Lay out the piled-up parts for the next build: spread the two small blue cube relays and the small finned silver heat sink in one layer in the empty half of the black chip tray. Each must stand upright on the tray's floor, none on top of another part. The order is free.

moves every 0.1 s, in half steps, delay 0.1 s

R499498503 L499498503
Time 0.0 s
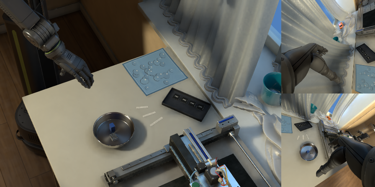C550 R451780497500600500594500467081t513490603i518589604m503590605r489590602l476588586e381685529 L541759581500600500405500533081t513510603i518411604m503410605r489410602l476412586e508706664

Rm500499500
Ri498500500m500484499r500491501l500498501
Ri496500500m500463488r500464495l502480506
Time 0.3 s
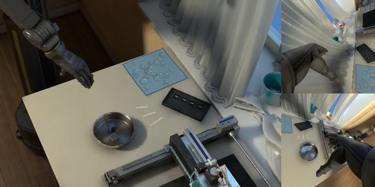C550 R451780497500600500594500467081t513490603i518589604m503589605r489590602l476588586e381685529 L541759581500600500405500533081t513510603i518411604m503410605r489410602l476412586e508706664

Ri496500500m501453468r502446473l505455497
Ri497500500m502464463r502457456l506448473
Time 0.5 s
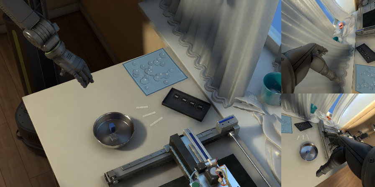C550 R451780497500600500594500467073t513490603i515589604m503562599r489566601l477576591e381685529 L541759581500600500405500533081t513510603i518411604m503410605r489410602l476412586e508706664

Rm501484473r502480463l503468461
Rl502489470
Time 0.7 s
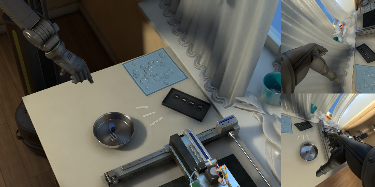C550 R451780497500600500594500467061t513490603i513589604m505537569r491534564l482532565e381685529 L541759581500600500405500533081t513510603i518411604m503410605r489410602l476412586e508706664

Rm500499495l500500486
Rm500500496r500500495l501500495
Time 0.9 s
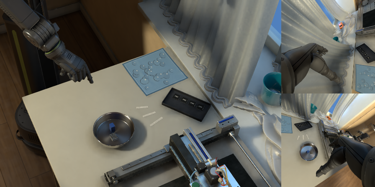C550 R451780497500600500594500467061t513489603i513589604m505537566r491533560l482532554e381685529 L541759581500600500405500533081t513510603i518411604m503410605r489410602l476412586e508706664

R498500501499500498500r500501497l500501497
R503504495498500494500r500501497
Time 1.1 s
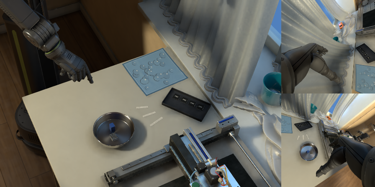C550 R451780497500600500594500467061t513489603i513589604m505537563r491533557l482532551e381685529 L541759581500600500405500533081t513510603i518411604m503410605r489410602l476412586e508706664

R511514482493500485500r500500499
R518526465490500476500
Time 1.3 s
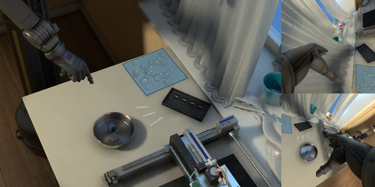C550 R452780497502600500594499467061t513489603i513589604m505537563r491534556l482533550e381685529 L541759581500600500405500533081t513510603i518411604m503410605r489410602l476412586e508706664

R526544450484502469500
R531564438478506465500e473608427
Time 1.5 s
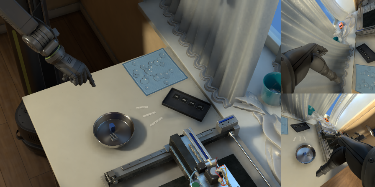C550 R454783492511599496594489467061t513489603i513589604m505537563r492534556l482533550e378692523 L541759581500600500405500533081t513510603i518411604m503410605r489410602l476412586e508706664

R536588434473510467500e481634420
R537616438466514473500e489660418
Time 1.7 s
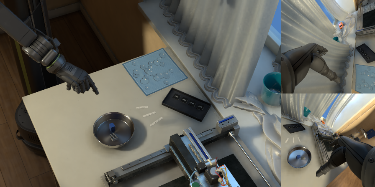C550 R457788488518598491592480467061t513489603i513589604m505537563r492534556l482533550e377696521 L541759581500600500405500533081t513510603i518411604m503410605r489410602l476412586e508706664

R543638449465518482500e511678421
R553650469469530489500e530688430
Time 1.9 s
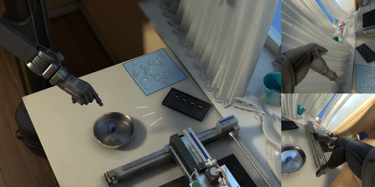C550 R461800481526594479588468465061t513489603i513589604m505537563r492534556l482533550e375715511 L541759581500600500405500533081t513510603i518411604m503410605r489410602l476412586e508706664

R564642490489552493500e555686443
R570622516516574497500
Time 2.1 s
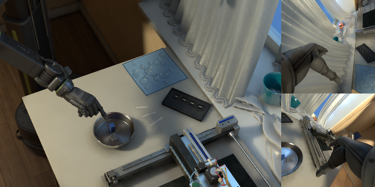C550 R464809478527592472584463461061t513489603i513589604m505537563r492534556l482533550e376723508 L541759581500600500405500533081t513510603i518411604m503410605r489410602l476412586e508706664

R563602541537584503500
R550582564548578512500
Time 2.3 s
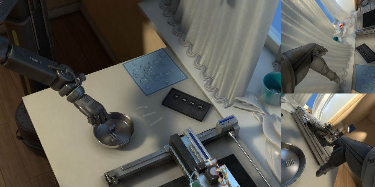C550 R472821480521594474570466437061t513489603i513589604m505537563r492534556l482533550e385743503 L541759581500600500405500533081t513510603i518411604m503410605r489410602l476412586e508705664

R535568579548566519500e579584492
R525552586543550524500
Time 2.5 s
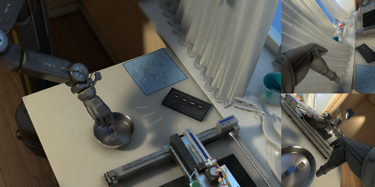C550 R474826484515597481560476424061t513489603i513589604m505537563r492534556l482533550e388747502 L541759581500600500405500533081t513510603i518411604m503410605r489410602l476412586e508705664

R518536578534534523500
R511522562525520519500
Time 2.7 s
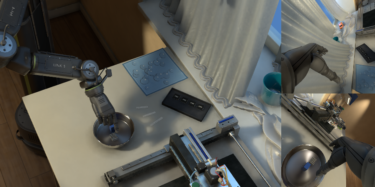C550 R476831493505600494548492412061t513489603i513589604m505537563r492534556l482533550e396755502 L541759581500600500405500533081t513510603i518411604m503410605r489410602l476412586e508705664

R506512538
hold
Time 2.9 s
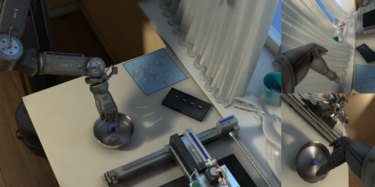C550 R477832496501600498545498411061t513489603i513589604m505537563r492534556l482533550e398756502 L541759581500600500405500533081t513510603i518411604m503410605r489410602l476412586e508705664

R500500506503502501500
hold
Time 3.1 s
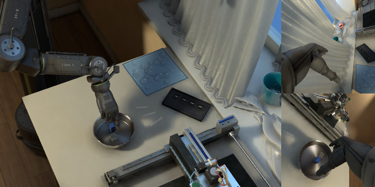C550 R477833498500600500544500410061t513489603i513589604m505537563r492534556l482533550e399757502 L541759581500600500405500533081t513510603i518411604m503410605r489410602l476412586e508705664

hold
hold
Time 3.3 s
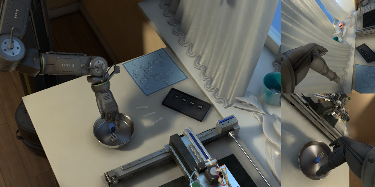C550 R477833498500600500544500410061t513489603i513589604m505537563r492534556l482533550e399757502 L541759581500600500405500533081t513510603i518411604m503410605r489410602l476412586e508705664

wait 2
R497496503
hold
R497496503
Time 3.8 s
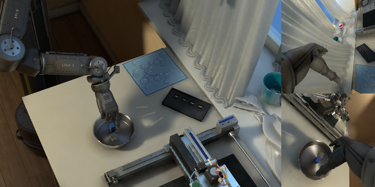C550 R477833498500600500544500410061t513489603i513589604m505537563r492534556l482533550e399757502 L541759581500600500405500533081t513510603i518411604m503410605r489410602l476412586e508705664

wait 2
R499502503t500503501i500497501
R499506503t500509501i500492501
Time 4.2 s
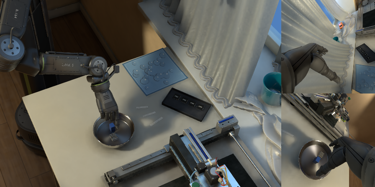C550 R477833498500600500544500410061t513489603i513589604m505537563r492534556l482533550e399757502 L541759581500600500405500533081t513510603i518411604m503410605r489410602l476412586e508705664

R499510504t500511501i500489501
R499512503t500512500i500487500
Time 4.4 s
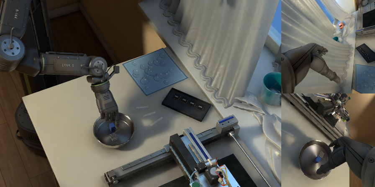C550 R477833498500600500544500410052t513495605i513583605m505537563r492534556l482533550e399757502 L541759581500600500405500533081t513510603i518411604m503410605r489410602l476412586e508705664

R499512503t500511500i500488500
R499512503t500512500i500487500
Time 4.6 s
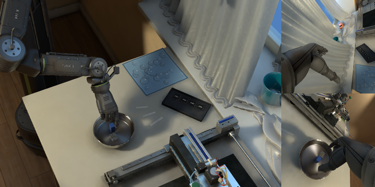C550 R477835498500600500544500410038t513504604i513573605m505537563r492534556l482533550e400758502 L541759581500600500405500533081t513510603i518411604m503410605r489410602l476412586e508705664

R499512504t500514500i500488500
R499512504500498500500t500509500m501500499r500500499
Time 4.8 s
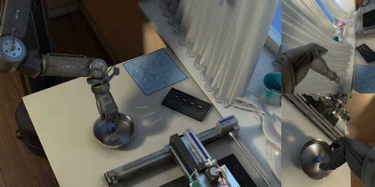C550 R477836498500600500544500410030t513510605i513567605m505537563r492534556l482533550e400758502 L541759581500600500405500533081t513510603i518411604m503410605r489410602l476412586e508705664

R499512503t500499500i500499500m501500500r501500500
R499512503t500501500i500498500r500501500
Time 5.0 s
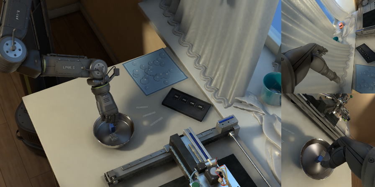C550 R477837498500600500544500410022t513515605i513562605m505537562r492534555l482533550e400759502 L541759581500600500405500533081t513510603i518411604m503410605r489410602l476412586e508705664

R499512503t500502500i500497500r500500501
R499512503t501518496i502483496m500500498r500500498l500500499
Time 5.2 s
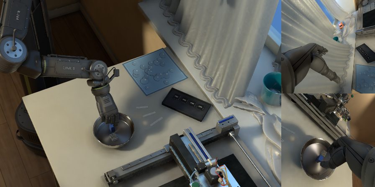C550 R477838498500600500544500410021t513515605i513561605m506537562r492534556l482533550e400759503 L541759581500600500405500533081t513510603i518411604m503410605r489410602l476412586e508705664

R499512503t500502500i500499500m499500500r500499500l501500500
R499512503t500499500
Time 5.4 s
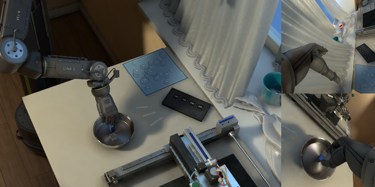C550 R477839498500600500544500410008t513524603i514552603m505537561r492534555l482533549e401760503 L541759581500600500405500533081t513510603i518411604m503410605r489410602l476412586e508705664

R499512503m500500501r500500501l500500501
R499512503
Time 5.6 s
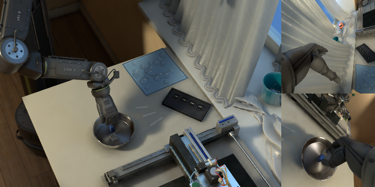C550 R477840498500600500544500410015t513520604i513558605m505537562r492533555l483533550e401760503 L541759581500600500405500533081t513510603i518411604m503410605r489410602l476412586e508705664

R499512503500498500500
R499512503
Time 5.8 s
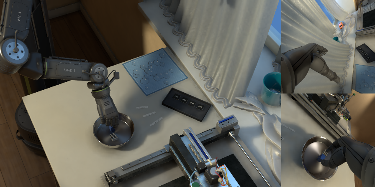C550 R477841498500600500544500410017t513518604i513560605m505537562r492534556l482533550e401761503 L541759581500600500405500533081t513510603i518411604m503410605r489410602l476412586e508705664

R499512503
R498512501
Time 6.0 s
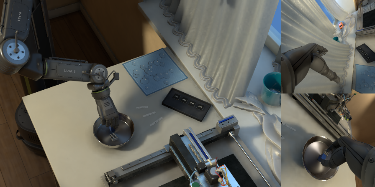C550 R477843498500600501545501411018t513518604i513560605m505537562r492534556l482533550e401761503 L541759581500600500405500533081t513510603i518411604m503410605r489410602l476412586e508705664

R498512501
R499512503
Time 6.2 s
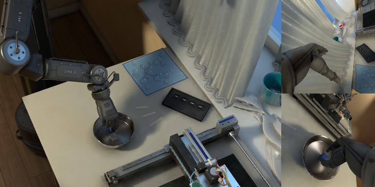C550 R477844498500600500545501411018t513518604i513560605m505537562r492534556l482533550e402762503 L541759581500600500405500533081t513510603i518411604m503410605r489410602l476412586e508705664

R499512503
R499512503
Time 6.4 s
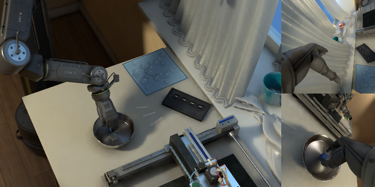C550 R477845498500600500545500411018t513518604i513560605m505537562r492534556l482533550e402762503 L541759581500600500405500533081t513510603i518411604m503410605r489410602l476412586e508705664

hold
hold
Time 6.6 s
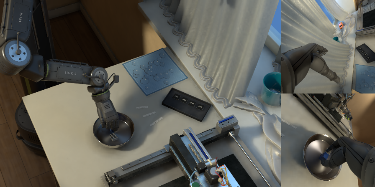C550 R477846498500600500545501411018t513518604i513560605m505537562r492534556l482533550e402763504 L541759581500600500405500533081t513510603i518411604m503410605r489410602l476412586e508705664

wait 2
Rt500504500i500496500
hold
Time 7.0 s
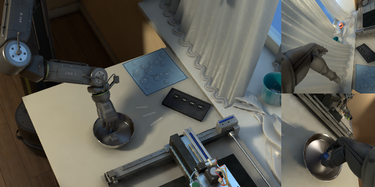C550 R477846498500600500545500411017t513518604i513560605m505537562r492534556l482533550e402763504 L541759581500600500405500533081t513510603i518411604m503410605r489410602l476412586e508705664

Rt500504500i500496500
Rt500504500i500496500
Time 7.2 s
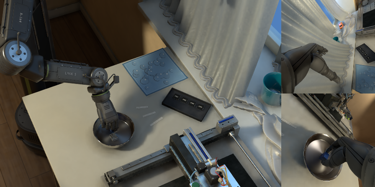C550 R477846498500600500545500411014t513521604i513557605m505537562r492534556l482533550e402763504 L541759581500600500405500533081t513510603i518411604m503410605r489410602l476412586e508705664

Ri500496500
Rt500503500i500496500
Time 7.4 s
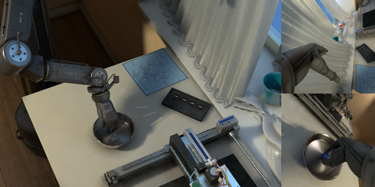C550 R477846498500600500545500411011t513523604i513555605m505537562r492534556l482533550e402763504 L541759581500600500405500533081t513510603i518411604m503410605r489410602l476412586e508705664

Rt500503500i500495500
Rt500502499i500497499r500500499l500500499
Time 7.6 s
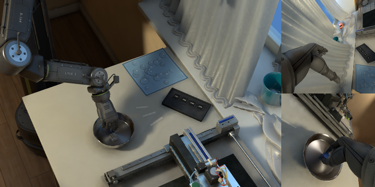C550 R477846498500600500545500411009t513524604i513554606m505537562r492534556l482533550e402763504 L541759581500600500405500533081t513510603i518411604m503410605r489410602l476412586e508705664

R501488504m500500498r500500498l500500498
R502468506
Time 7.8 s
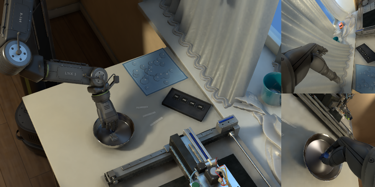C550 R477846498500600500545500411008t513524604i513553605m505537562r492534555l482533550e402763504 L541759581500600500405500533081t513510603i518411604m503410605r489410602l476412586e508705664

R519454515498498501500t500504499i500497499m500500497r500500498l501500498
R545452530498494501500t500504500r500501498e529496497
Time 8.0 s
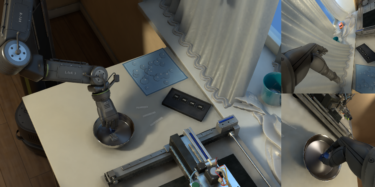C550 R478843498500600500545500411008t513524604i513553605m506537560r492534554l482533548e402762503 L541759581500600500405500533081t513510603i518411604m503410605r489410602l476412586e508705664

R576464547500486500500
R599478561500474500500
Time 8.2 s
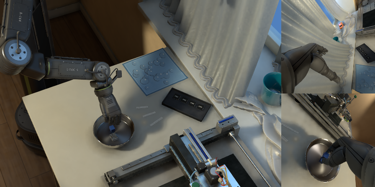C550 R481840500500600500547500412008t513524604i513553605m506537559r492534553l482533548e403762503 L541759581500600500405500533081t513510603i518411604m503410605r489410602l476412586e508705664

R614490569499466498500
R621496573499462498500
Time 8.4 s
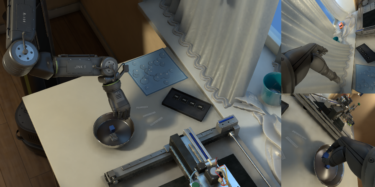C550 R489839505500600500553500415008t513524605i513553605m506537559r492534552l483533548e408764504 L541759581500600500405500533081t513510603i518411604m503410605r489410602l476412586e508706664

R625496576499460498500
R625496578499460498500
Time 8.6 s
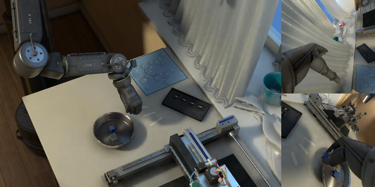C550 R499839511500600500562500421008t513524605i513553605m506537559r492534552l483533548e415767505 L541759581500600500405500533081t513510603i518411604m503410605r489410602l476412586e508706664

R625498578499460498500e601524540
R625498576499460498500
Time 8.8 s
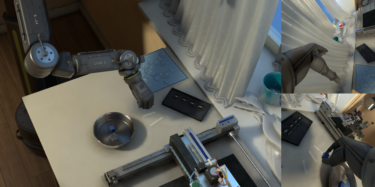C550 R510838517500600500570500429008t513524605i513553605m506537559r492534552l483533548e423770508 L541759581500600500405500533081t513510603i518411604m503410605r489410602l476412586e508705664

R620504573499460498500
R610512568499464498500
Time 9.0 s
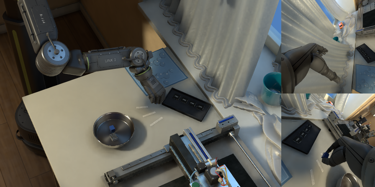C550 R520839523500600500578500437008t513524605i513553605m506537559r492534552l483533548e431772511 L541759581500600500405500533081t513510603i518411604m503410605r489410602l476412586e508705664

R586530555499472498500
R555546535
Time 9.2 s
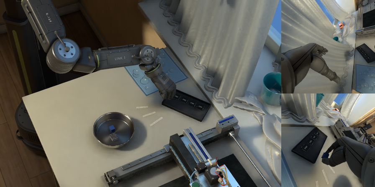C550 R531840529500600500585500447008t513524605i513553605m506537559r492534552l483533548e442774518 L541759581500600500405500533081t513510603i518411604m503410605r489410602l476412586e508705664

R525548519499492498500
R506534506
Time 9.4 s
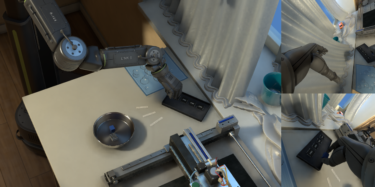C550 R534845531500600500586500450008t513524605i513553605m506537559r492534552l483533548e445776521 L541759581500600500405500533081t513510603i518411604m503410605r489410602l476412586e508705664

R499516503
hold
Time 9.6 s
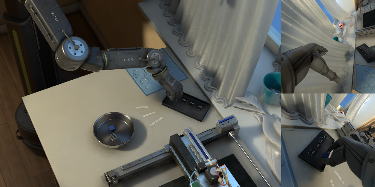C550 R534847531500600500587500450008t513524605i513553605m506537559r492534552l483533548e445777522 L541759581500600500405500533081t513510603i518411604m503410605r489410602l476412586e508705664

hold
hold
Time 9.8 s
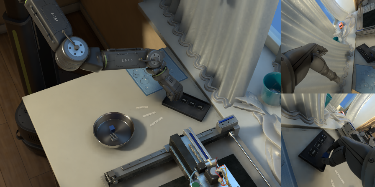C550 R534847531501600500587499450008t513524605i513553605m506537559r492534552l483533548e445777522 L541759581500600500405500533081t513510603i518411604m503410605r489410602l476412586e508705664

R500512500
R502524499501498502500
R500530500
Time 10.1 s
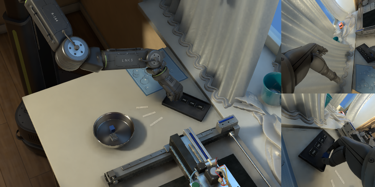C550 R534847531501600500587499450008t513524605i513553605m506537559r492534552l483533548e445778522 L541759581500600500405500533081t513510603i518411604m503410605r489410602l476412586e508705664

R500528500
R498518501500500500500
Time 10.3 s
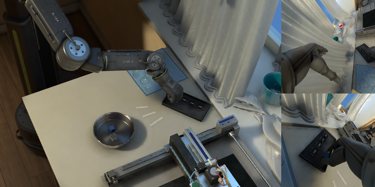C550 R535851531500600500587500451008t513524605i513553605m506537559r492534552l483533548e446779524 L541759581500600500405500533081t513510603i518411604m503410605r489410602l476412586e508705664

R499508503
hold
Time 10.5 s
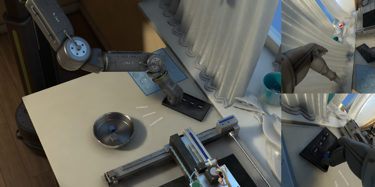C550 R535852531500600500587500451008t513524605i513553605m506537559r492534552l483533548e446780524 L541759581500600500405500533081t513510603i518411604m503410605r489410602l476412586e508705664

hold
Ri500498500
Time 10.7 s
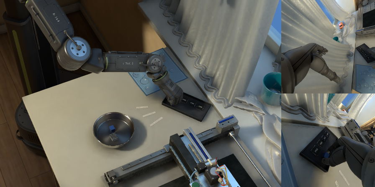C550 R535853531500600500587500451008t513524605i513553605m506537559r492534552l483533548e446780524 L541759581500600500405500533081t513510603i518411604m503410605r489410602l476412586e508705664

Rt500501500i500499500
Rt500499500i500501500
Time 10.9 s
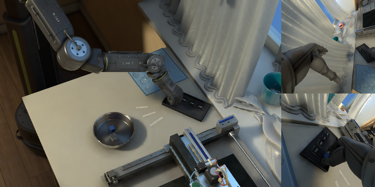C550 R535853531500600500587500451008t513524605i513553605m506537559r492534552l483533548e446780524 L541759581500600500405500533081t513510603i518411604m503410605r489410602l476412586e508705664

Rt500498500
Rt500498500i500502500
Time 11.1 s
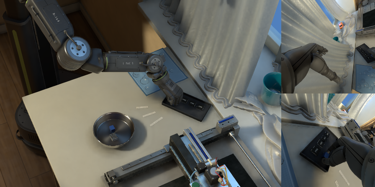C550 R535853531500600500587500451009t513523605i513554605m506537559r492534552l483533548e446780524 L541759581500600500405500533081t513510603i518411604m503410605r489410602l476412586e508705664

Rt500497500i500503500
Rt500495500i500506500m500500501r500500501
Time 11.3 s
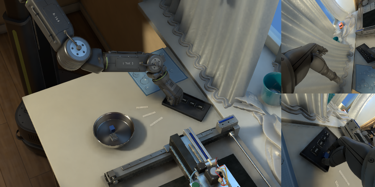C550 R535853531500600500587500451010t513522605i513554605m506537559r492534552l483533548e446780524 L541759581500600500405500533081t513510603i518411604m503410605r489410602l476412586e508705664

Rm500500502r500500502l500500501
hold
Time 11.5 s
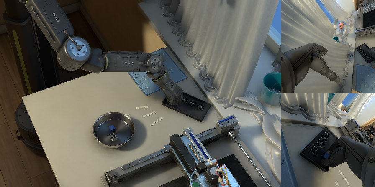C550 R535853531500600500587500450014t513520605i513557605m506537559r492534552l483533548e446780524 L541759581500600500405500533081t513510603i518411604m503410605r489410602l476412586e508705664

Rt500499500m500500502l500500501
R498494501r500500501l500500501
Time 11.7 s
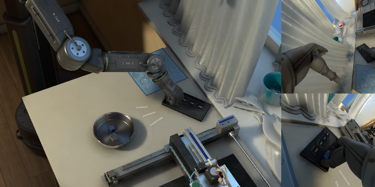C550 R535853531500600500587500450018t513518605i513560605m506537561r492534554l482533549e446780524 L541759581500600500405500533081t513510603i518411604m503410605r489410602l476412586e508705664

R499478503l500500501
R498458501e500478485
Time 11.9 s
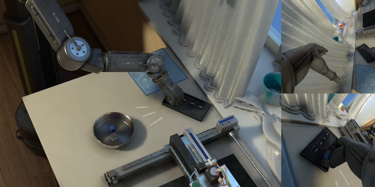C550 R535852531500600500587500450018t512518605i513560605m506537562r492534554l482533549e446780524 L541759581500600500405500533081t513510603i518411604m503410605r489410602l476412586e508705664

R490436495500496500500r500499501l500500501e488466470
R476424484500488500500e473456454
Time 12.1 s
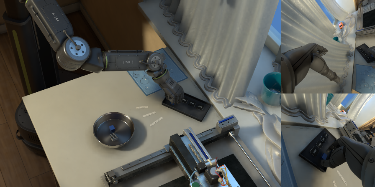C550 R534847531500600500587500451018t512518605i513560605m506537562r492534555l482533550e445777522 L541759581500600500405500533081t513510603i518411604m503410605r489410602l476412586e508705664

R452434467500476500500
R431452453500464500500
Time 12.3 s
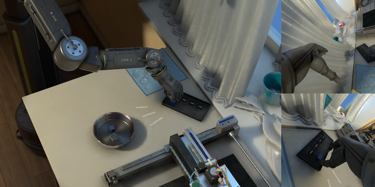C550 R533843530500600500588500453018t512518605i513560605m506537562r492533555l482533550e444775520 L541759581500600500405500533081t513510603i518411604m503410605r489410602l476412586e508705664

R416474440500456500500
R408486435500454500500
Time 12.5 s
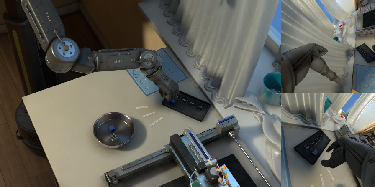C550 R527839526500600500593500463018t512518605i513560605m506537562r492533556l482533550e438772514 L541759581500600500405500533081t513510603i518411604m503410605r489410602l476412586e508705664

R408494433500452500500
R408498433501452502500
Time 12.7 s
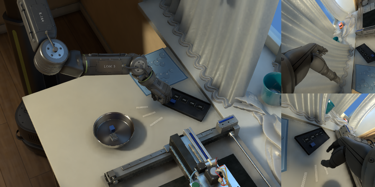C550 R520838520500600500597500475018t512518605i513560605m506537562r492533556l482533550e430768510 L541759581500600500405500533081t513510603i518411604m503410605r489410602l476412586e508705664

R408500435501452502500
R408500435502452499500
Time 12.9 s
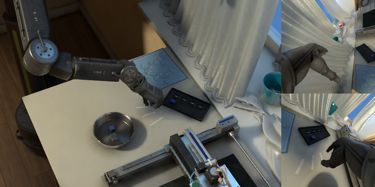C550 R513838515500600500599500489018t512518605i513560605m506537562r492533556l482533550e423765506 L541759581500600500405500533081t513510603i518411604m503410605r489410602l476412586e508705664

R408498433502452499500
R409496432500452500500
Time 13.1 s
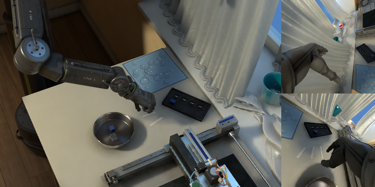C550 R505839509500600500600500503018t512518605i513560605m506537562r492533556l482533550e417761504 L541759581500600500405500533081t513510603i518411604m503410605r489410602l476412586e508705664

R409498430500454500500
R408498435500454500500
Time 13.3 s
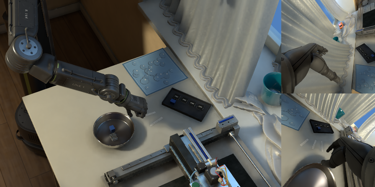C550 R498838504499600500599501516018t512518605i513560605m506537562r492533556l482533550e412758502 L541759581500600500405500533081t513510603i518411604m503410605r489410602l476412586e508705664

R411500436499456498500
R416502440499460498500
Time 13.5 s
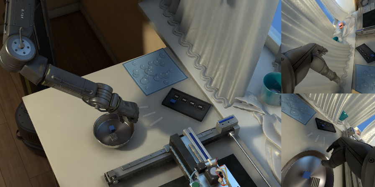C550 R488839497499600500595501531018t512518605i513560605m506537562r492533556l482533550e405757502 L541759581500600500405500533081t513510603i518411604m503410605r489410602l476412586e508705664

R432514452499470498500
R451526465
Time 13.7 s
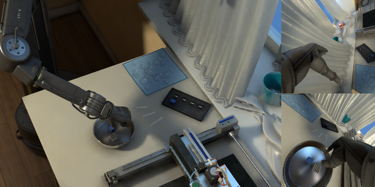C550 R483839493500600500592500538018t512518605i513560605m506537562r492533556l482533550e403757502 L541759581500600500405500533081t513510603i518411604m503410605r489410602l476412586e508705664

R473524481
hold
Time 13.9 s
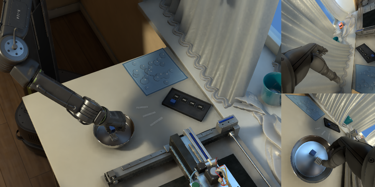C550 R480841490500600500591500543018t512518605i513560605m506537562r492533556l482533550e402757502 L541759581500600500405500533081t513510603i518411604m503410605r489410602l476412586e508705664

R496504499
hold
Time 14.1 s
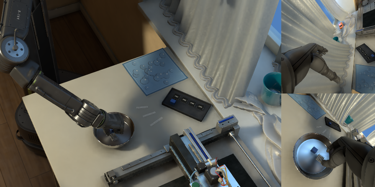C550 R479843489500600500590500543018t512518605i513560605m506537562r492533556l482533550e402758502 L541759581500600500405500533081t513510603i518411604m503410605r489410602l476412586e508705664

hold
R499514503
R499530503
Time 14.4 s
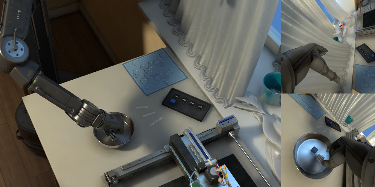C550 R479843489500600500590500543018t512518605i513560605m506537562r492533556l482533550e402758502 L541759581500600500405500533081t513510603i518411604m503410605r489410602l476412586e508705664

R499542503
R499540503
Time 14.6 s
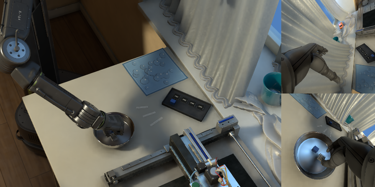C550 R479847489500600500590500543018t512518605i513560605m506537562r492533556l482533550e403761503 L541759581500600500405500533081t513510603i518411604m503410605r489410602l476412586e508705664

R499526503500500500500e518516505
R499512503e513506502
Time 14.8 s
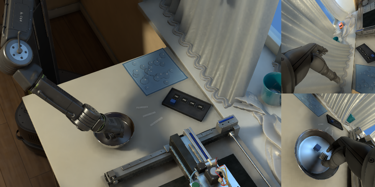C550 R479849489500600500590500543018t512518605i513560605m506537562r492533556l482533550e404762503 L541759581500600500405500533081t513510603i518411604m503410605r489410602l476412586e508705664

hold
hold
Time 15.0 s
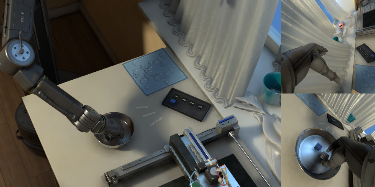C550 R479850489500600500590500543018t512518605i513560605m506537562r492533556l482533550e405762503 L541759581500600500405500533081t513510603i518411604m503410605r489410602l476412586e508705664

hold
R499498503
Rt500506500i500495500
hold
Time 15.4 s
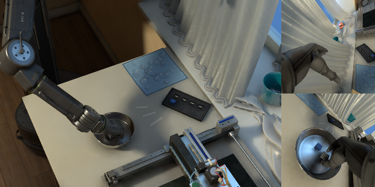C550 R479850489500600500590500543018t512518605i513560605m506537562r492533556l482533550e405762503 L541759581500600500405500533081t513510603i518411604m503410605r489410602l476412586e508705664

Rt500506500i500495500
Rt500505500i500495500
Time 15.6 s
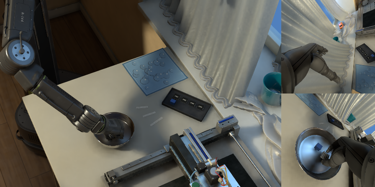C550 R479850489500600500590500543012t513522605i513556605m506537562r492533556l482533550e405762503 L541759581500600500405500533081t513510603i518411604m503410605r489410602l476412586e508705664

Rt500504500i500495500
Rt500501500i500498500
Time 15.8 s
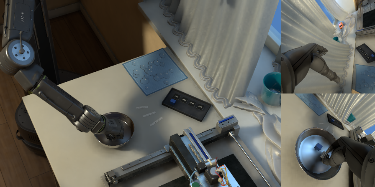C550 R479850489500600500590500543009t513524605i513555606m506537562r492533556l482533550e405762503 L541759581500600500405500533081t513510603i518411604m503410605r489410602l476412586e508705664

Rt500503499i500497499m500500499r500501499l500500499
Rm500500498r500500498l500500498
R499488503t501506499i501494499
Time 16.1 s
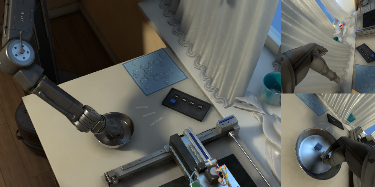C550 R479850489500600500590500543009t513524605i513554606m506537562r492534555l482533550e405762503 L541759581500600500405500533081t513510603i518411604m503410605r489410602l476412586e508705664

R499468503t500506499m500500498r499500498l500500498
R509448508500502500500
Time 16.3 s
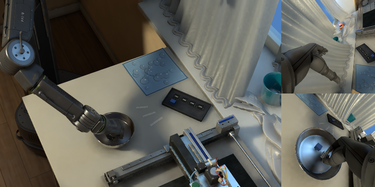C550 R479850489500600500590500543008t513524605i513554606m506537560r492534554l482533549e405762503 L541759581500600500405500533081t513510603i518411604m503410605r489410602l476412586e508705664

R526432517500506500500
R552438532500516500500
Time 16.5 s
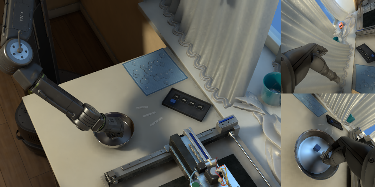C550 R479847489500600500590500543008t512525605i513554606m506537559r491534553l482533548e404760503 L541759581500600500405500533081t513510603i518411604m503410605r489410602l476412586e508705664

R577454545500530500500
R597476555500540500500
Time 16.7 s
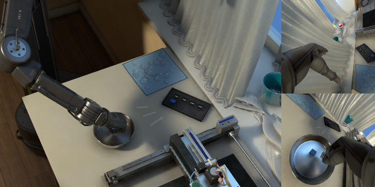C550 R482841491500600500592500540008t512525605i513554606m506537559r491534553l482533547e403758502 L541759581500600500405500533081t513510603i518411604m503410605r489410602l476412586e508705664

R607488561500546500500
R610494564499548498500
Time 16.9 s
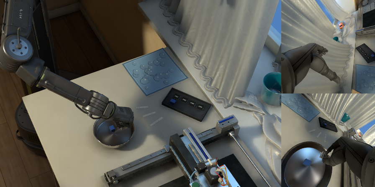C550 R492839496499600500596501527008t512525605i513553606m506537559r491534553l482533547e409757502 L541759581500600500405500533081t513510603i518411604m503410605r489410602l476412586e508705664

R610496564499548498500e590502512
R610496564499548498500
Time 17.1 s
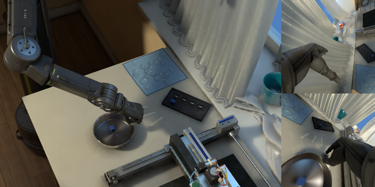C550 R498839500499600500598501518008t512525605i513553606m506537559r491534553l482533547e412757502 L541759581500600500405500533081t513510603i518411604m503410605r489410602l476412586e508705664

R610494564499550498500
R610496562499550498500
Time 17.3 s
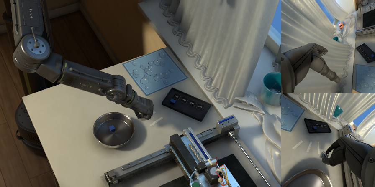C550 R507839505499600500600501505008t512525605i513553606m506537559r491534553l482533547e420758503 L541759581500600500405500533081t513510603i518411604m503410605r489410602l476412586e508705664

R610496562499550496500
R609498560499550498500
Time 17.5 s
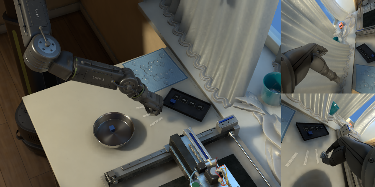C550 R516838510499600500600501491008t512525605i513553606m506537559r491534553l482533547e427760506 L541759581500600500405500533081t513510603i518411604m503410605r489410602l476412586e508705664

R608498563499552498500
R605506559499548498500
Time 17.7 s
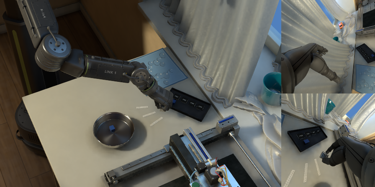C550 R528838516500600500597500474008t512525605i513553606m506537559r491534553l482533547e439765512 L541759581500600500405500533081t513510603i518411604m503410605r489410602l476412586e508705664

R598518557499544498500
R578534547498534501500
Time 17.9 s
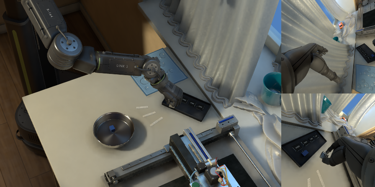C550 R534838519500600501593500465008t512525605i513553606m506537559r491534553l482533547e443766515 L541759581500600500405500533081t513510603i518411604m503410605r489410602l476412586e508705664

R548550531498522501500
R520550517
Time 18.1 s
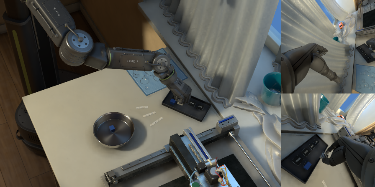C550 R543842524500600500588500453008t512525605i513553606m506537559r491534553l482533547e453771525 L541759581500600500405500533081t513510603i518411604m503410605r489410602l476412586e508705664

hold
Rt502505499r500501499
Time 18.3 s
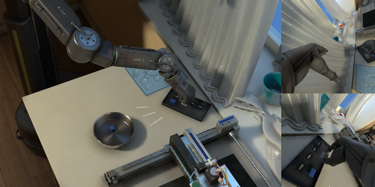C550 R545845525500600500587500451008t512525605i513553606m506537559r491534553l482533547e455772527 L541759581500600500405500533081t513510603i518411604m503410605r489410602l476412586e508705664

R496504501
hold
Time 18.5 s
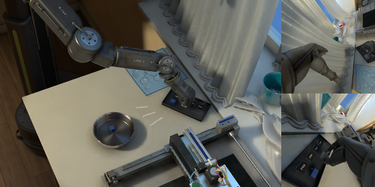C550 R545847525500600500587500451008t513525605i513553606m506537559r491534552l482533547e455773528 L541759581500600500405500533081t513510603i518411604m503410605r489410602l476412586e508705664

hold
R498512501500502500500
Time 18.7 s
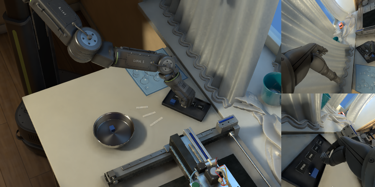C550 R545847525500600500587500451008t513525605i513553606m506537559r491535552l482533547e455773528 L541759581500600500405500533081t513510603i518411604m503410605r489410602l476412586e508705664

R498524501
R497530503
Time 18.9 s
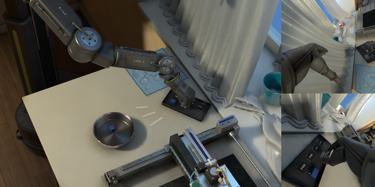C550 R545848525500600500587500450008t514525605i513553606m506537559r491535552l482533547e455774529 L541759581500600500405500533081t513510603i518411604m503410605r489410602l476412586e508705664

R497528503e512510519
hold
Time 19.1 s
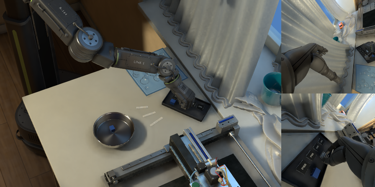C550 R545851525500600500587500450008t514525605i513553606m506537559r491535552l482533547e456775530 L541759581500600500405500533081t513510603i518411604m503410605r489410602l476412586e508705664

R498508501
Rt499505499
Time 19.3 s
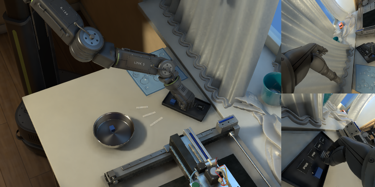C550 R545852525500600500587500450008t514525605i513553606m506537559r491535552l482533547e457775531 L541759581500600500405500533081t513510603i518411604m503410605r489410602l476412586e508705664

hold
L499500503
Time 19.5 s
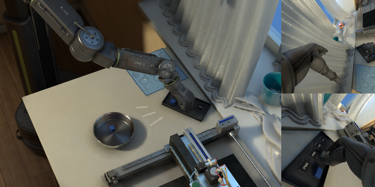C550 R545853525500600500587500450008t513525605i513553606m506537559r491535552l482533547e457775531 L541759581500600500405500533081t513510603i518411604m503410605r489410602l476412586e508705664

hold
Rt500503499i500498499
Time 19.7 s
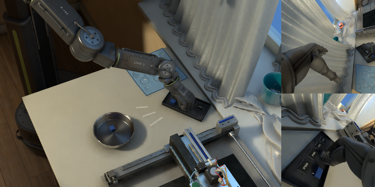C550 R545853525500600500587500450008t513524605i513553606m506537559r491535552l482533547e457775531 L541759581500600500405500533081t513510603i518411604m503410605r489410602l476412586e508705664

Rt501500500i500501500
Rt500499500
Rt500498500i500502500
Rt500498500i500502500
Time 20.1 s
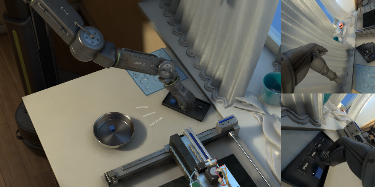C550 R545853525500600500587500450010t513523605i513554606m506537559r491535552l482533547e457775531 L541759581500600500405500533081t513510603i518411604m503410605r489410602l476412586e508705664

Rt500497500i500503500
Rt500494500i500507500m500500501r500500501l500500501
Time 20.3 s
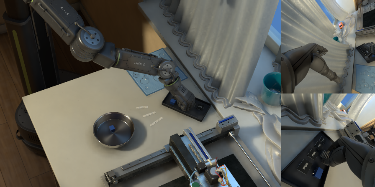C550 R545853525500600500587500450011t513522605i513555606m506537559r491535552l482533547e457775531 L541759581500600500405500533081t513510603i518411604m503410605r489410602l476412586e508705664

Rt500496500m500500502r500500502
Ri500503499
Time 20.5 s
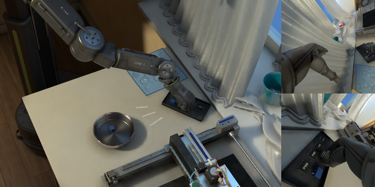C550 R545853525500600500587500450017t513519605i513559606m506537560r491535552l482533548e457775531 L541759581500600500405500533081t513510603i518411604m503410605r489410602l476412586e508705664

Rm500500502r500500502l500500501
hold
Rl501500501
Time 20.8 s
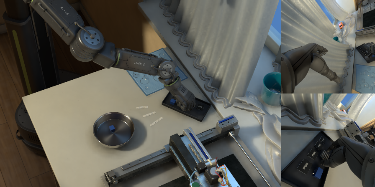C550 R545853525500600500587500450018t513518605i513560605m506537562r491534554l481533549e457775531 L541759581500600500405500533081t513510603i518411604m503410605r489410602l476412586e508705664

R497486503r500499501
R497466503t500500499l501500501
R491442499502502499500
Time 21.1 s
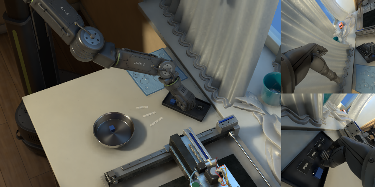C550 R545853525500600500587500450018t513518605i513561605m506537562r491534555l482533549e457775531 L541759581500600500405500533081t513510603i518411604m503410605r489410602l476412586e508705664

R477424495503506497500
R450426482508512493500
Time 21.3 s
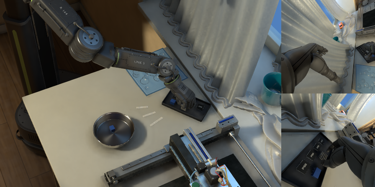C550 R545847525500600500586500449018t513518604i513561605m506537562r491534555l482533550e454772526 L541759581500600500405500533081t513510603i518411604m503410605r489410602l476412586e508705664

R416442468512520486500
R388464456517528482500e383482415
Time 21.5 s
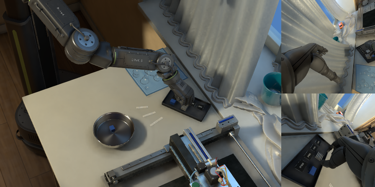C550 R541841523503600502584499446018t513518604i513561605m506537562r491534556l482533550e448770520 L541759581499600500405499533081t513510603i518411604m503410605r489410602l476412586e508705664

R369484449521532479500e368486422
R362494447523534478500
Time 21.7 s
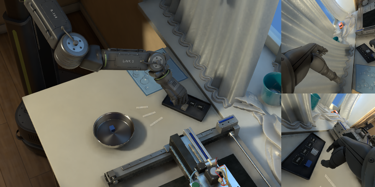C550 R535839521507600505581497442018t513518604i513561605m506537562r491534556l482533550e442770516 L541759581499600500405499533081t513510603i518411604m503410605r489410602l476412586e508705664

R362500447523534478500
R362500447523536478500
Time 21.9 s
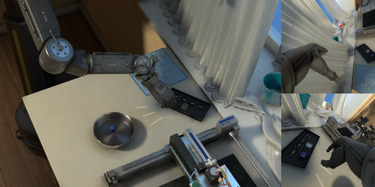C550 R524838516514599510575496434018t513518604i513561605m506537562r491534556l482533550e431768510 L541759581500600500405500533081t513510603i518411604m503410605r489410602l476412586e508705664

R362500449523536478500
R362500449522536476500
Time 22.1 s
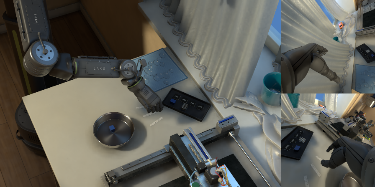C550 R513838512521597514568496427018t513518604i513561605m506537562r491534556l482533550e420767506 L541759581500600500405499533081t513510603i518411604m503410605r489410602l476412586e508705664

R362500449522534476500
R367502450521532479500
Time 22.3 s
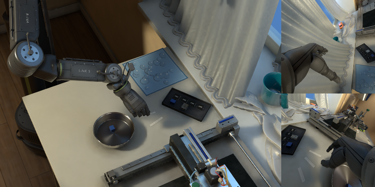C550 R502838508529594518560496420018t513518604i513561605m506537562r491534556l482533550e409765504 L541759581499600500405499533081t513510603i518411604m503410605r489410602l476412586e508705664

R375504456519528481500
R396512463515522487500
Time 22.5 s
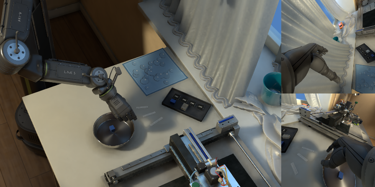C550 R489838503539590520550498413018t513518604i513561605m506537562r491534556l482533550e396758503 L541759581500600500405500533081t513510603i518411604m503410605r489410602l476412586e508705664

R423524474
R451528484505506496500
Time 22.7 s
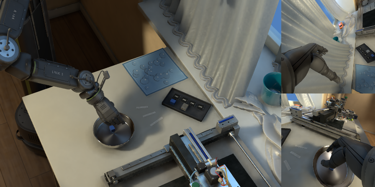C550 R482839500543588521545499411018t513518604i513561605m506537562r491534556l482533550e393756503 L541759581500600500405500533081t513510603i518411604m503410605r489410602l476412586e508705664

R474520491
hold
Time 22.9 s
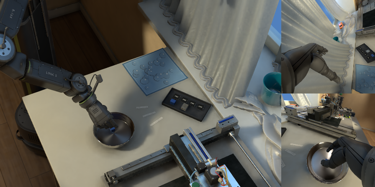C550 R477842498545587522543501410018t513518604i513561605m506537562r491534556l482533550e391755503 L541759581500600500405500533081t513510603i518411604m503410605r489410602l476412586e508706664

hold
hold
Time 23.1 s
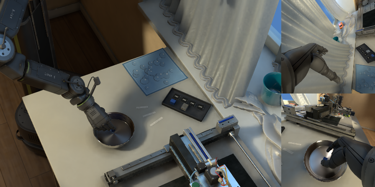C550 R476843498545587522543501410018t513518604i513561605m506537562r491534556l482533550e391755503 L541759581500600500405500533081t513510603i518411604m503410605r489410602l476412586e508706664

hold
R499514503497500499500
R499532503497498499500
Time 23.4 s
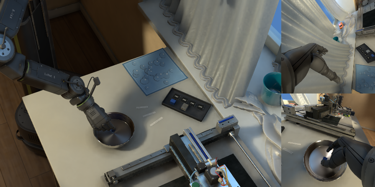C550 R476843498545587522543501410018t513518604i513561605m506537562r491534556l482533550e391755503 L541759581500600500405500533081t513510603i518411604m503410605r489410602l476412586e508706664

R499542503
R499540503
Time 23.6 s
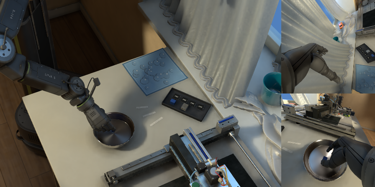C550 R476845498545587522543500410018t513518604i513561605m506537562r491534556l482533550e391757503 L541759581500600500405500533081t513510603i518411604m503410605r489410602l476412586e508706664

R499526503
hold
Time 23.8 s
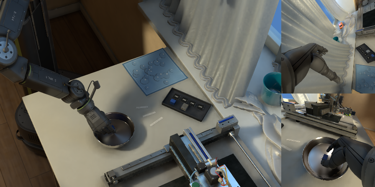C550 R476848498545587522544500410018t513518604i513561605m506537562r491534556l482533550e392759504 L541759581500600500405500533081t513510603i518411604m503410605r489410602l476412586e508706664

hold
hold
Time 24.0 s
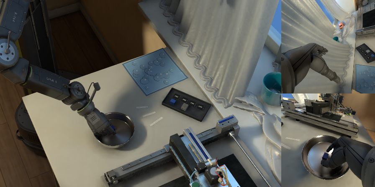C550 R476850498545587522544500410018t513518604i513561605m506537562r491534556l482533550e392761504 L541759581500600500405500533081t513510603i518411604m503410605r489410602l476412586e508705664

hold
Rt500504500i500497500
hold
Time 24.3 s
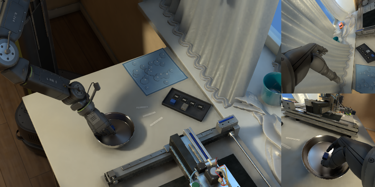C550 R476850498545587522544500410018t513518604i513561605m506537562r491534556l482533550e392761504 L541759581500600500405500533081t513510603i518411604m503410605r489410602l476412586e508705664

Ri500497500
Rt500503500i500497500
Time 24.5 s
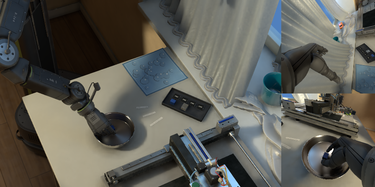C550 R476850498545587522544500410015t513520604i513559605m506537562r491534556l482533550e392761504 L541759581500600500405500533081t513510603i518411604m503410605r489410602l476412586e508706664

Rt500503500i500497500
Ri500497500
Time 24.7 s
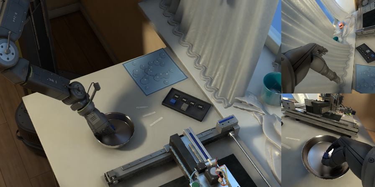C550 R476850498545587522544500410013t513522604i513557605m506537562r491534556l482533550e392761504 L541759581500600500405500533081t513510603i518411604m503410605r489410602l476412586e508706664

Rt500503500i500497500
Rt500503500i500497500
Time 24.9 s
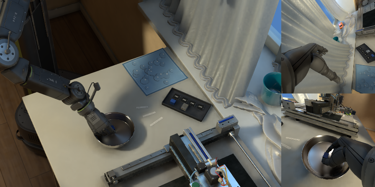C550 R476850498545587522544500410010t513524604i513555605m506537562r491534556l482533550e392761504 L541759581500600500405500533081t513510603i518411604m503410605r489410602l476412586e508706664

Ri500497500
Rt500501500i500499500
Rt500502499i500498499m500500499r500500498l500500499
Rt500503499i500497499m500500498l500500498
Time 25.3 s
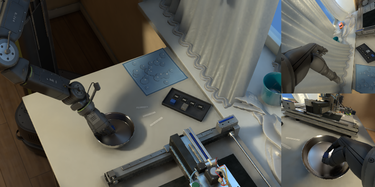C550 R476850498545587522544500410008t513524604i513554605m506537562r491534555l482533550e392761504 L541759581500600500405500533081t513510603i518411604m503410605r489410602l476412586e508706664

R499488503
R499468503m500500498r500501498
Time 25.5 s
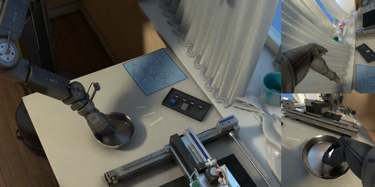C550 R476850498545587522544500410008t513525604i513554605m506537561r491534554l482533549e392761504 L541759581500600500405500533081t513510603i518411604m503410605r489410602l476412586e508706664

R510448505l500500499
R528434508
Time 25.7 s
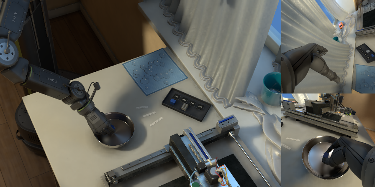C550 R476849498545587522544500410008t513525604i513554605m506537560r491534553l482533548e392760504 L541759581500600500405500533081t513510603i518411604m503410605r489410602l476412586e508706664

R558440517500498500500e521488493
R590456526
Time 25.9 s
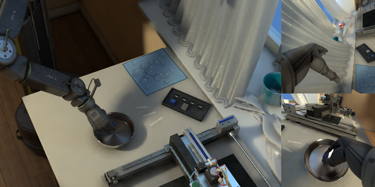C550 R478844498545587522544500410008t513525604i513554605m506537559r492534552l482533547e391757503 L541759581500600500405500533081t513510603i518411604m503410605r489410602l476412586e508705664

R615476533500496500500
R629488537
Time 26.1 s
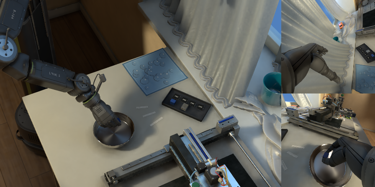C550 R484840500545587522544500410008t513525604i513554605m506537559r492534552l482533547e394757503 L541759581500600500405500533081t513510603i518411604m503410605r489410602l476412586e508706664

R632494538500496500500
R632496540
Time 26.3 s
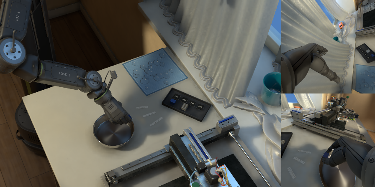C550 R494839502545587523545500411008t513525604i513554605m506537559r492534552l482533547e401762503 L541759581500600500405500533081t513510603i518411604m503410605r489410602l476412586e508706664

R632496540498496501500
R632496540e615542533
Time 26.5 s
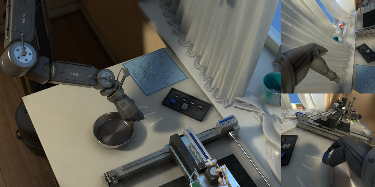C550 R505839505544587523546500411008t513525604i513554605m506537559r492534552l482533547e408766505 L541759581500600500405500533081t513510603i518411604m503410605r489410602l476412586e508705664

R634498540497496499500e620534540
R634498540499496498500
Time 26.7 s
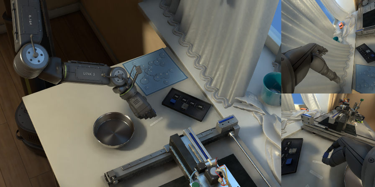C550 R516838508544587523547500412008t513525604i513554605m506537559r492534552l482533547e417770507 L541759581500600500405500533081t513510603i518411604m503410605r489410602l476412586e508705664

R634498540499496498500
R632498538
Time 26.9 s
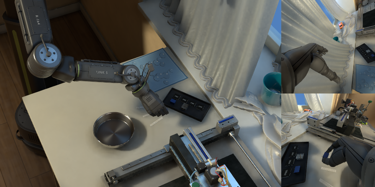C550 R530839512543587524548500413008t513525604i513554605m506537559r492534552l482533547e432774512 L541759581500600500405500533081t513510603i518411604m503410605r489410602l476412586e508705664

R625504536500498500500
R615516533
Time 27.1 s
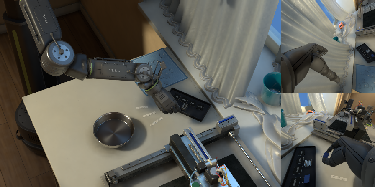C550 R541839515543587525549500413008t513525604i513554605m506537559r492534552l482533547e441775518 L541759581500600500405500533081t513510603i518411604m503410605r489410602l476412586e508705664

R588532527497498499500
R554548519
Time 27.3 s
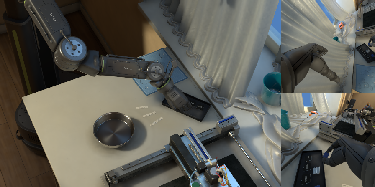C550 R548839517543587525550501413008t513525604i513554605m506537559r492534552l482533547e446776522 L541759581500600500405500533081t513510603i518411604m503410605r489410602l476412586e508705664

R522546510497500499500
R503532503
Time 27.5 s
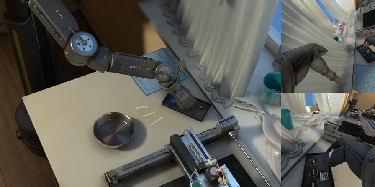C550 R554843519543587525550500414008t513525604i513554605m506537559r492534552l482533547e453777528 L541759581500600500405500533081t513510603i518411604m503410605r489410602l476412586e508705664

hold
hold
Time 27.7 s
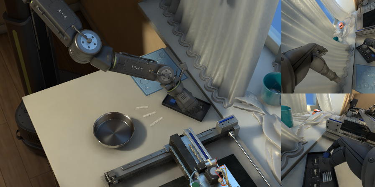C550 R555846519543587525550500414008t513525604i513554605m506537559r492534552l482533547e455779532 L541759581500600500405500533081t513510603i518411604m503410605r489410602l476412586e508705664

hold
hold
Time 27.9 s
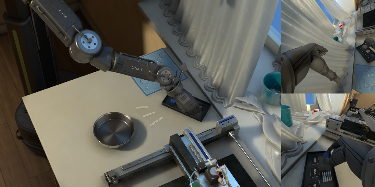C550 R555847519543587525550500414008t513525604i513554605m506537559r492534552l482533547e455779532 L541759581500600500405500533081t513510603i518411604m503410605r489410602l476412586e508705664

R499512503
R499524503
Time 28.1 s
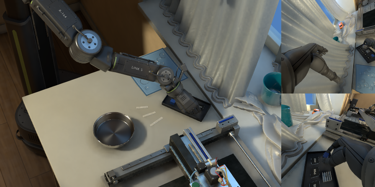C550 R555848519543587525550500413008t513525604i513554605m506537559r492534552l482533547e455779532 L541759581500600500405500533081t513510603i518411604m503410605r489410602l476412586e508705664

R499530503502500499500
R496528501
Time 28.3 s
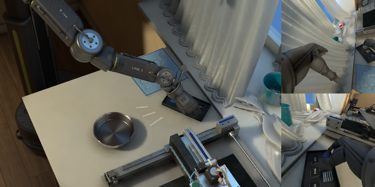C550 R555850519543587525550500414008t513525604i513554605m506537559r492534552l482533547e456780535 L541759581500600500405500533081t513510603i518411604m503410605r489410602l476412586e508705664

hold
hold
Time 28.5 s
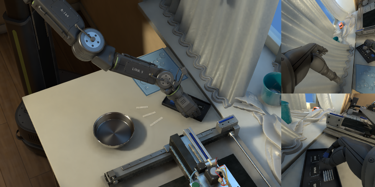C550 R555852519543587525550500414008t513525604i513554605m506537559r492534552l482533547e457781537 L541759581500600500405500533081t513510603i518411604m503410605r489410602l476412586e508705664

R497500503t499503500
hold
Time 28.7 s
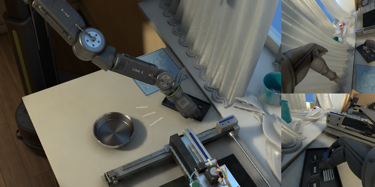C550 R555853519543586525550500414008t513525604i513554605m506537559r492534552l482533547e457781537 L541759581500600500405500533081t513510603i518411604m503410605r489410602l476412586e508705664

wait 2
Rt499501500i500498500
Rt500500499i500499500
Rt500499500i500501500
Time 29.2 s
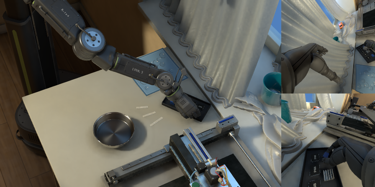C550 R555853519543587525550500414008t512525605i513554605m506537559r492534552l482533547e457781537 L541759581500600500405500533081t513510603i518411604m503410605r489410602l476412586e508705664

Rt500498500i500502500
Rt500498500i500503500
Rt500497500i500503500
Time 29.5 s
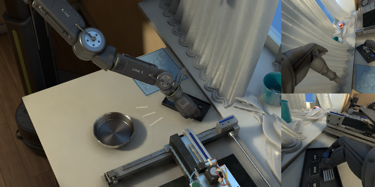C550 R555853519543587525550500413010t512523605i513555605m506537559r492534552l482533547e457781537 L541759581500600500405500533081t513510603i518411604m503410605r489410602l476412586e508705664

Rt500495500i500504500m500500501r500500501l500500501
Ri500504500m500500502r500500502
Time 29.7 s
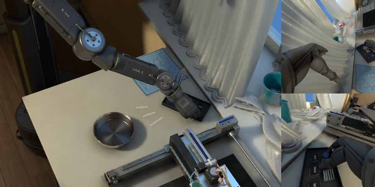C550 R555853519543587525550500413012t512522604i513556605m506537559r492534552l482533547e457781537 L541759581500600500405500533081t513510603i518411604m503410605r489410602l476412586e508705664

hold
Rm499500502r500500502l500500501
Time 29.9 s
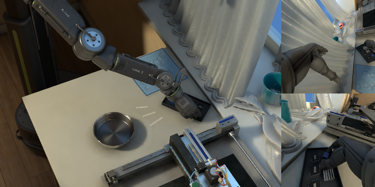C550 R555853519543587525550500414016t512519604i513559605m506537560r492534553l482533548e457781537 L541759581500600500405500533081t513510603i518411604m503410605r489410602l476412586e508705664

R496486501
R497468503l501500501e495482478
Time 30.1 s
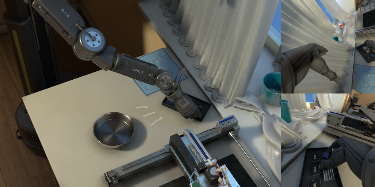C550 R555853519543587525550500414018t512518604i513560605m505537562r492534555l482533549e457781537 L541759581500600500405500533081t513510603i518411604m503410605r489410602l476412586e508705664

R497444503
R492422507
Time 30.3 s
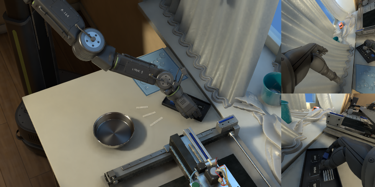C550 R556850519543587525550500413018t512518604i513560605m505537562r492534555l482533549e456779534 L541759581500600500405500533081t513510603i518411604m503410605r489410602l476412586e508705664

R476408510l500500501
R455396518
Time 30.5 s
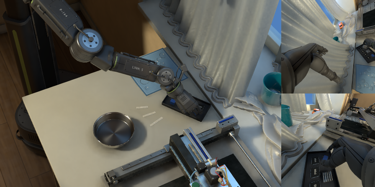C550 R555844519543587525550500413018t512518604i513560605m505537562r492534555l482533549e453777528 L541759581500600500405500533081t513510603i518411604m503410605r489410602l476412586e508705664

R433400525
R420412532e425466427
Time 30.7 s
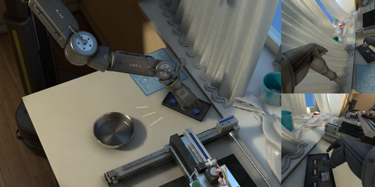C550 R553838520543587525550500413018t512518604i513560605m505537562r492534555l482533550e450775525 L541759581499600500405499533081t513510603i518411604m503410605r489410602l476412586e508705664

R418430532e433470441
R428444531e444474455
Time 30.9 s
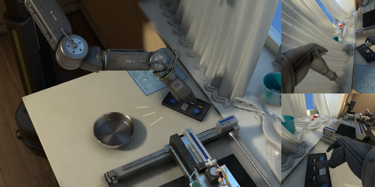C550 R545829523544587525550500413018t512518605i513560605m505537562r492534555l482533550e441771516 L541759581500600500405499533081t513510603i518411604m503410605r489410602l476412586e508705664

R446460523
R469476514
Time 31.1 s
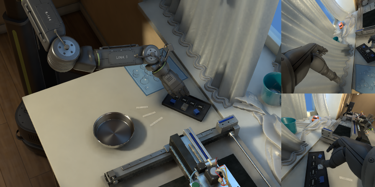C550 R541825524544586525550500413018t512518605i513560605m505537562r492534555l482533550e438770514 L541759581500600500405500533081t513510603i518411604m503410605r489410602l476412586e508705664

R486490509
hold
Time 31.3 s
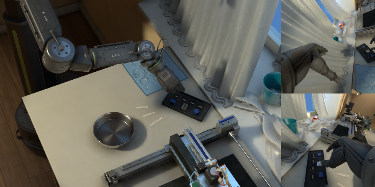C550 R537823526544586525550500413018t512518605i513560605m505537562r492534555l482533550e435769512 L541759581500600500405500533081t513510603i518411604m503410605r489410602l476412586e508705664

hold
hold
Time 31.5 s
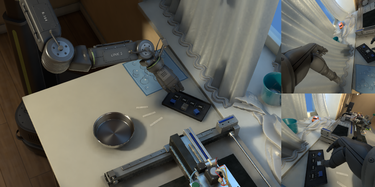C550 R537823526543587525550500413018t512518605i513560605m505537562r492534555l482533550e435769512 L541759581500600500405500533081t513510603i518411604m503410605r489410602l476412586e508705664

hold
hold
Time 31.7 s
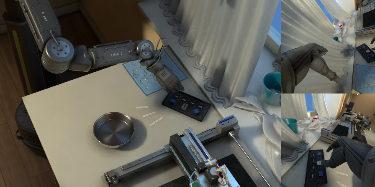C550 R537823526543587525550500413018t512518605i513560605m505537562r492534555l482533550e435769512 L541759581500600500405500533081t513510603i518411604m503410605r489410602l476412586e508705664

hold
hold
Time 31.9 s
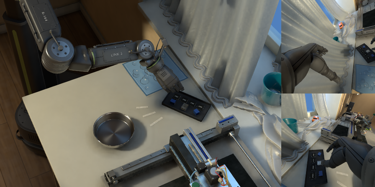C550 R537823526543587525550500413018t512518605i513560605m505537562r492534555l482533550e435769512 L541759581500600500405500533081t513510603i518411604m503410605r489410602l476412586e508705664

hold
hold
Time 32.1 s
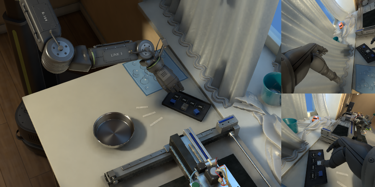C550 R537823526543587525550500413018t512518605i513560605m505537562r492534555l482533550e435769512 L541759581500600500405500533081t513510603i518411604m503410605r489410602l476412586e508705664

done
